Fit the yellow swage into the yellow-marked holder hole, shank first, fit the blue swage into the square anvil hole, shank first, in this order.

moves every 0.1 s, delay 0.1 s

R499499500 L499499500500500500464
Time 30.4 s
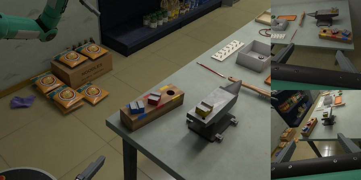C539 R498612325535533588590516458110e409655271 L474605510574556462439531427110e389651553

L503501495500500501500
L510505487500500502500
L520509476501500503500
L528512467501500505500
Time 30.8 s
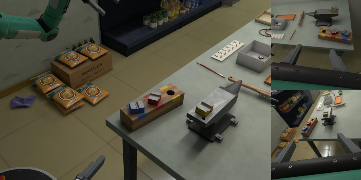C539 R498611325535533588590516458110e409655271 L480608503572559463438529427074e393650552

L532514462501500506500
L534515460500500506500e542499477
L534515460500500506500e542501472
L534515460501500506500e541500470
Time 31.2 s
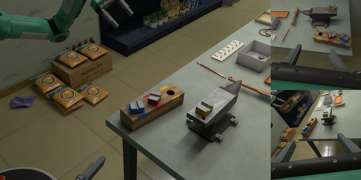C539 R498611325535533588590516458110e410655271 L495615486565566463435523427074e410649544

L534515460501500506500
L534515459501500506500
L534514459501500506500
L534514460500500505500
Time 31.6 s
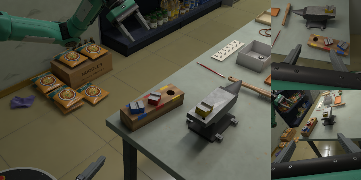C539 R498612325535533588590516458110e409655271 L510621469558573464433518428074e425647530

L534515461500500505500
L534515461501500506500
L535515461501500506500e529492460
L535514461500500506500e527492458
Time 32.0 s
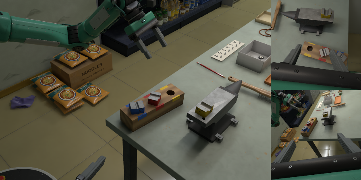C539 R498612325535533588590516458110e409655271 L523627454552577464432513428074e438643515

L534515461500500506500
L534514461501500505500
L534514461501500505500
L534514462500500506500
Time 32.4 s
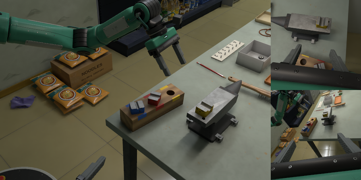C539 R498612325535533588590516458110e409655271 L538634436544582464430507429074e448637498

L534513463500499506500
L533512465500499505500
L527510470500500504500
L519508479500500502500
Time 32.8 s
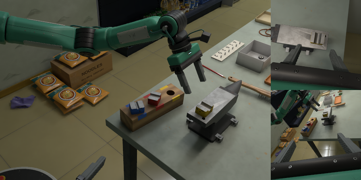C539 R498612324535533588590516458110e409655271 L553641419536586465430500429074e455626479

L510504489500500501500
L503501497
hold
hold
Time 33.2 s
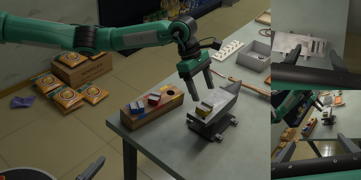C539 R498612325535533588590516458110e409655271 L555642417535587465430500429074e456623474

hold
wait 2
L498498502
hold
hold
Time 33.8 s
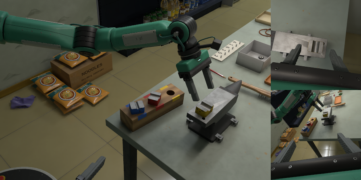C539 R498612325535533588590516458110e409655271 L555641417536587465430500429074e456623475

hold
L500507499
L501515497
L502521497
L502521497499499501500
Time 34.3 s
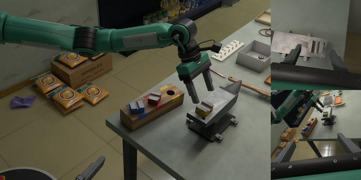C539 R498612325535532588590516458110e409655271 L556646416536587465430500429074e455625473

L502520497e499505488
L502516497e499504488
L501513497
L501512499
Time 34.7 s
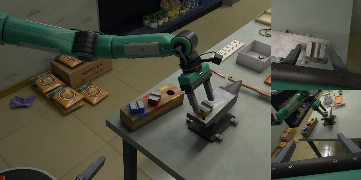C539 R498612325535532588590516458110e409655271 L557654414535587464430498428074e455627470

L500507499
hold
hold
hold
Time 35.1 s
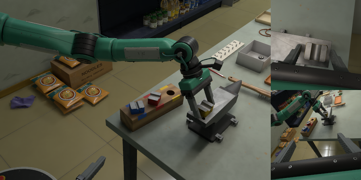C539 R498612325535532588590516458110e409655271 L558657414535587464430498428074e455627469

hold
L499498502500500499464
L500498503
hold
hold
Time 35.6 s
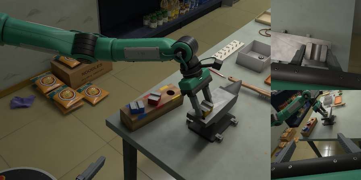C539 R498612325535533588590516458110e409655271 L558657414535586464430499428050e455628470

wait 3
L499488501
L499477501
L498465501
L497460503500500499500
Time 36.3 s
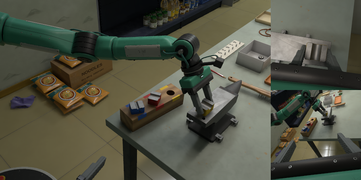C539 R498612324535533588590516458110e409655271 L558652414534587464430498428050e456624470

L493462509
L490471516500498499500
L487483524499492500500
L485494529499486500500e494521523
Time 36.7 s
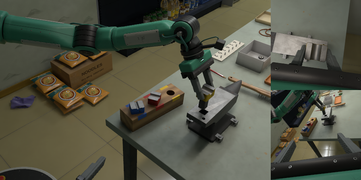C539 R498612325535532588590516458110e409655271 L556639418536587465432499427050e456622476

L482501534500483499500
L479505539500483499500
L477506543500483500500
L477507544499482500500
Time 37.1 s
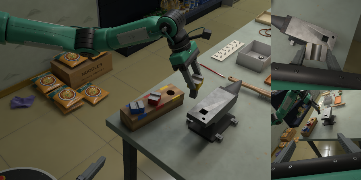C539 R498612324535532588590516458110e409655271 L549641434544587476452500412050e451634490

L480507540499482499500
L482507535500483499500e487518519
L485507528500485500500e490514513
L488508523500487500500e491507516
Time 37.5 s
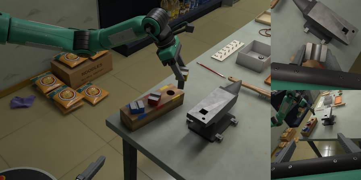C539 R498611325535533588590516458110e409655271 L541644450549586488476500403050e445642501

L489514521500492500500e490504522
L489518520e488507521
L491521514
L495518507
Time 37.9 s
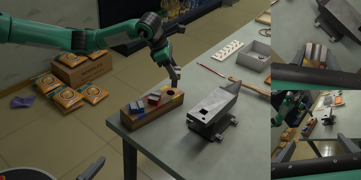C539 R498611325535533588590516458110e409655271 L537653459550587493485500401050e440645509

L498510502
hold
L498497501
hold
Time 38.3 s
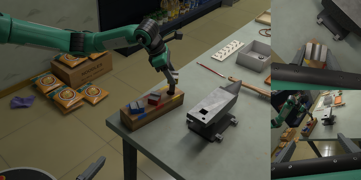C539 R498612324535532588590516458110e409655271 L537656459549587493485500401050e439647509

hold
hold
L498499500
L498501500
L497502500
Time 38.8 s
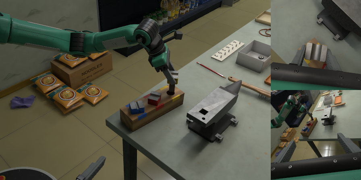C539 R498612325535533588590516458110e409655271 L537657459549587493485500401050e439647509

L497502500
L497503500
L498503500
L498503501
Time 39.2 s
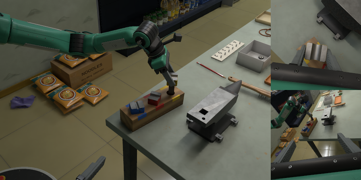C539 R498612325535533588590516458110e409655271 L536659459549587493485500401050e438648509

L499503501499500499500
L499503501
L499505500
L499507500
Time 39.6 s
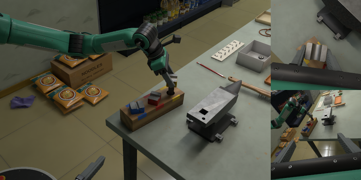C539 R498611325535532588590516458110e409655271 L536660459550586492486499401050e437649510

L500508500
L499502500
L498501500
L498502500
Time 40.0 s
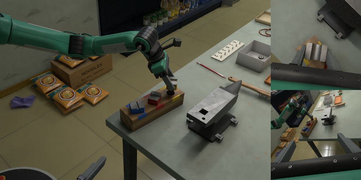C539 R498612325535533588590516458110e409655271 L536664459550587493486500401050e437651510

L499503500
L499503500
L499503500
L499502500
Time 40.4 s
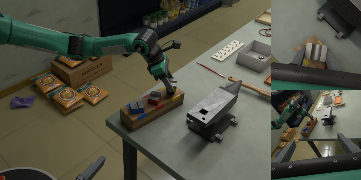C539 R498612325535533588590516458110e409655271 L536666459550586493486500401050e436652510

L499502500
L499503500
L499503500
L499503500
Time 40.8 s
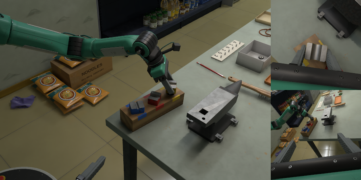C539 R498612325535533588590516458110e409655271 L536669459550586493486500401050e436652510

L499502500
L499503500
L499503500
L499503500
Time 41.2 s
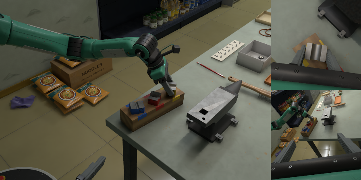C539 R498612325535533588590516458110e409655271 L536671459550586493486500401050e435653510

L499503500
L499502500
hold
hold
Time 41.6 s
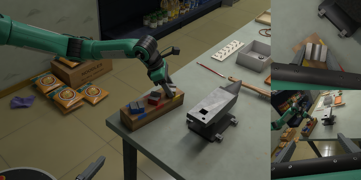C539 R498612325535532588590516458110e409655271 L536672459550586493486500401050e435654510

L499501500500500500514
hold
hold
hold
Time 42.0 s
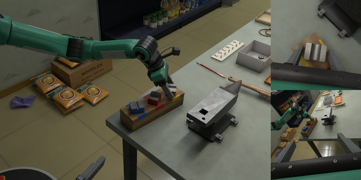C539 R498612324535532588590516458110e409655271 L536672458550587493486500401064e435654510

hold
hold
L499499501
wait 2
L495488501
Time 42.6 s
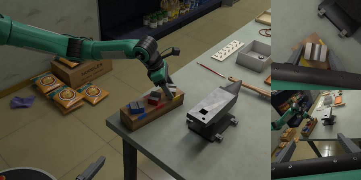C539 R498612325535533588590516458110e409655271 L536672459550586493486500401064e435654510

L490477500
L482471495500499500500
L473473488500496500500
L465481479500491500500e501501498
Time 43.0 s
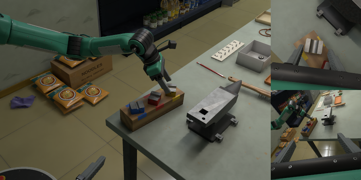C539 R498612325535532588590516458110e409655271 L527661455550586495490500401064e435652512

L460492472500487500500e503495501
L458499468499486500500e506486505
L457500469499486500500e509479505
L458501470500487501500e513476499
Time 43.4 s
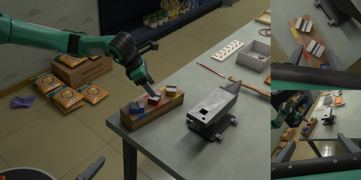C539 R498612324535532588590516458110e409655271 L512660443551586503508499400064e437647513

L461501472500488501500e514476496
L470501478500491501500e513478495
L479500485500494501500e510483496
L488500493e506490497
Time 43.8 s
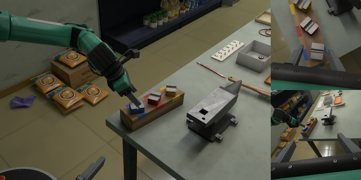C539 R498612324535532588590516458110e409655271 L499660434549586511521500402064e442638512

L495500498499499500500
hold
hold
L503508501500500501500e501495501
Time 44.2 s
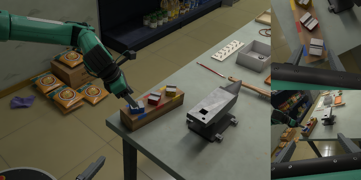C539 R498612325535533588590516458110e409655271 L498660433549587510522499402064e442638512

L506516501e502491502
L506518502e500496503
L505517503
L504515502
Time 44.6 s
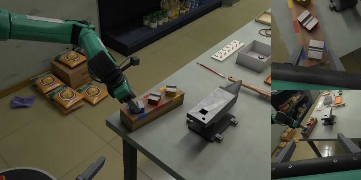C539 R498612325535533588590516458110e409655271 L501667433548587511522500402064e442636513

L503513502
L501507501
hold
hold
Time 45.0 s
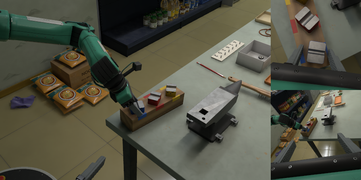C539 R498612325535532588590516458110e409655271 L502671433548587511522500402064e442638513

L499499500500500500464
hold
hold
hold
hold
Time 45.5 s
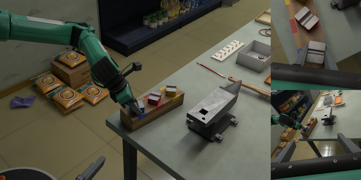C539 R498612325535533588590516458110e409655271 L502671433548587511522500402040e442638513

hold
L499487501
L499475501
L499464500
L499460499e509474499
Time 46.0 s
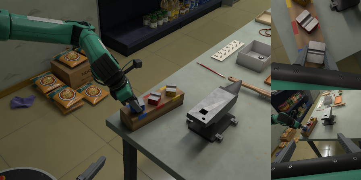C539 R498612325535533588590516458110e409655271 L502663433548587511522500402040e443634512

L506459499500499499500e511466499
L513464498500500499500e511470494
L517474495500506500500e507481495
L520482493499512500500
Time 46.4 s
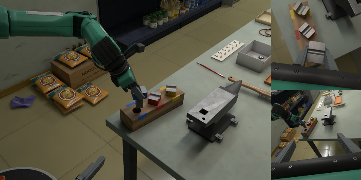C539 R498612325535532588590516458110e409655271 L506651432548587510521500402040e447623511

L523486493499516499500
L526487492500518499500
L530487490500519500500
L533488488500519500500
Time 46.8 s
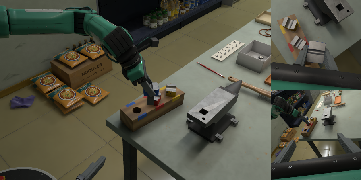C539 R498612325535533588590516458110e409655271 L517646428549587498497499400040e449619509

L534489489500518499500
L534489489500519499500
L535488490499519499500
L534488490499519500500
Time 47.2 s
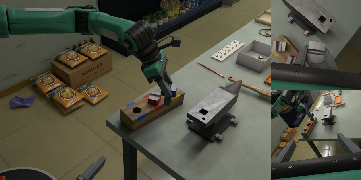C539 R498612325535533588590516458110e409655271 L532643423546587484469499405040e452616502

L532488490500518500500
L529489491500518499500
L524491492500519499500
L519493494500518499500
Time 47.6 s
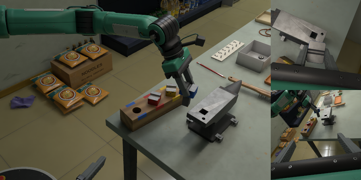C539 R498612324535533588590516458110e409655271 L546640418540587471445498417040e455611491

L518494495500514499500
L518496495500509499500
L516502496
L512507497500501499500
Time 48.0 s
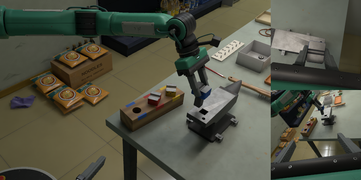C539 R498612325535533588590516458110e409655271 L555639415534587464430498428040e457608480

L506505500
hold
hold
hold
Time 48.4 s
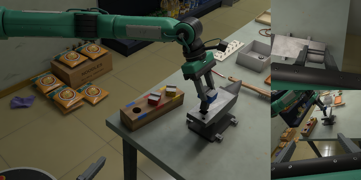C539 R498612325535533588590516458110e409655271 L558642414535587464430498428040e457608478

hold
hold
L498498500
L497499499
L497501498500501499500
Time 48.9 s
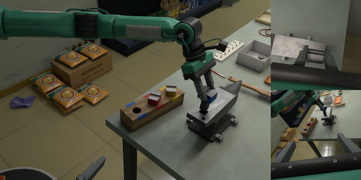C539 R498612325535533588590516458110e409655271 L558642414534587464430498428040e457609477

L497502498
L497502498
L497502500
L498502501
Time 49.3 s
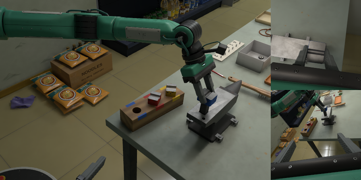C539 R498612325535533588590516458110e409655271 L558644412535587464430499429040e457610477

L498503502
L497504501
L497506500
L498506499
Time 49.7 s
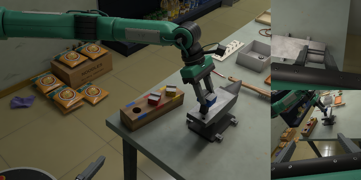C539 R498612325535533588590516458110e409655271 L558646413535587465430500429040e457611477

L497502500
L497501500
L497502500
L497502500
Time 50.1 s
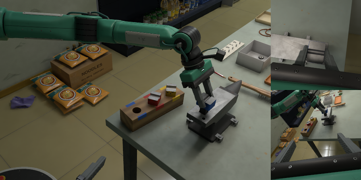C539 R498612325535533588590516458110e409655271 L558649413535587465430500429040e457612477

L497503500
L497502500
L497503500
L497502500
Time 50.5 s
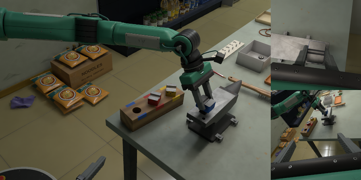C539 R498612325535533588590516458110e409655271 L558651413535587465430499429040e457614478

L497503500
L497503500
L497503500
L497502499
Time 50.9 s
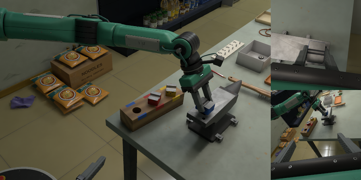C539 R498612325535533588590516458110e409655271 L558654413535587465430499429040e457615478

L497502499
L497503499
L498503500
L498503500
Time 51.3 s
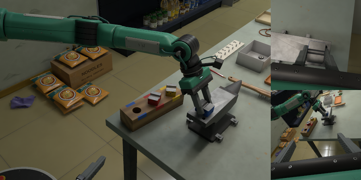C539 R498612325535533588590516458110e409655271 L558657413535587465430499429040e457616478

L498503499
L498504499
hold
hold
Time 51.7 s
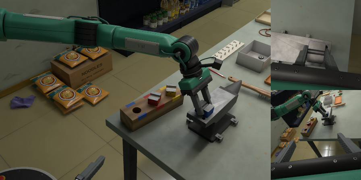C539 R498611325535533588590516458110e409655271 L558657413536586464430499429040e456616478

L498505500
R499499501 L498507501
L498509501
L498511501
hold
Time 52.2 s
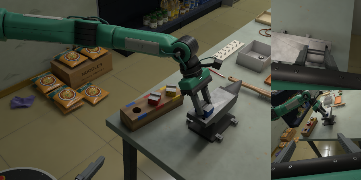C539 R498611325535532588590516458110e409655271 L558657413535586463430498429040e456617478

L498512501
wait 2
L498511500502500501524
L498510500
hold
L498509501
hold
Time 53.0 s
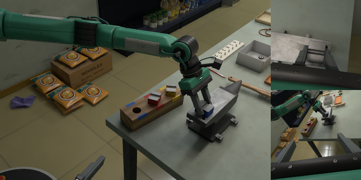C539 R498612325535532588590516458110e409655271 L557657413535586463430498429046e456617478

hold
L496506497501501500500
hold
hold
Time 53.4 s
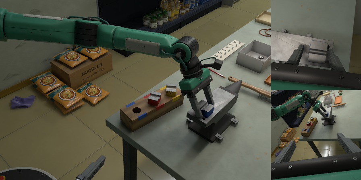C539 R498611325535533588590516458110e409655271 L558657414536586464430499429063e456617478

hold
L494495500
L490483503
L488466510
L486457514
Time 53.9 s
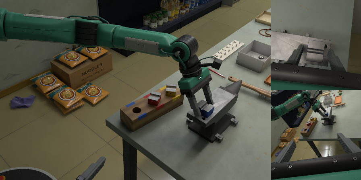C539 R498612324535532588590516458110e409655271 L555651414535587464430499429064e456615482

R498498502 L484453516
L484455515
L487463512
L491474508499500501500
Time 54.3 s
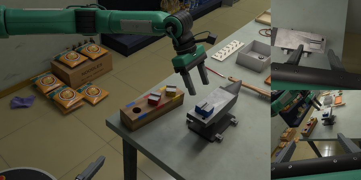C539 R498611325535532588590516458110e409655271 L550632421536586465430500429064e455607491

R499499501 L495487505
hold
hold
hold
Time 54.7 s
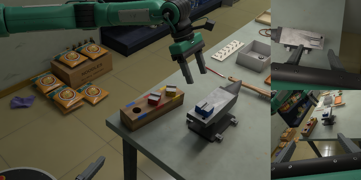C539 R498612325535533588590516458110e409655271 L549629422535587464430499429064e455606492

hold
hold
L498499501
hold
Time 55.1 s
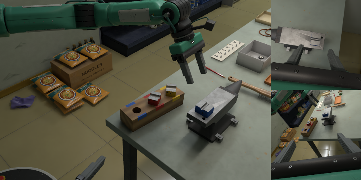C539 R498611325535532588590516458110e409655271 L549629422535587464430499429064e455606492

hold
hold
hold
hold
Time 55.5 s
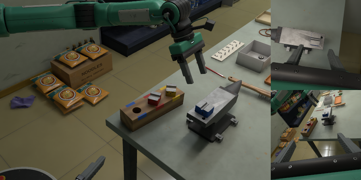C539 R498611325535532588590516458110e409655271 L549629422535587464430499429064e455606493

done
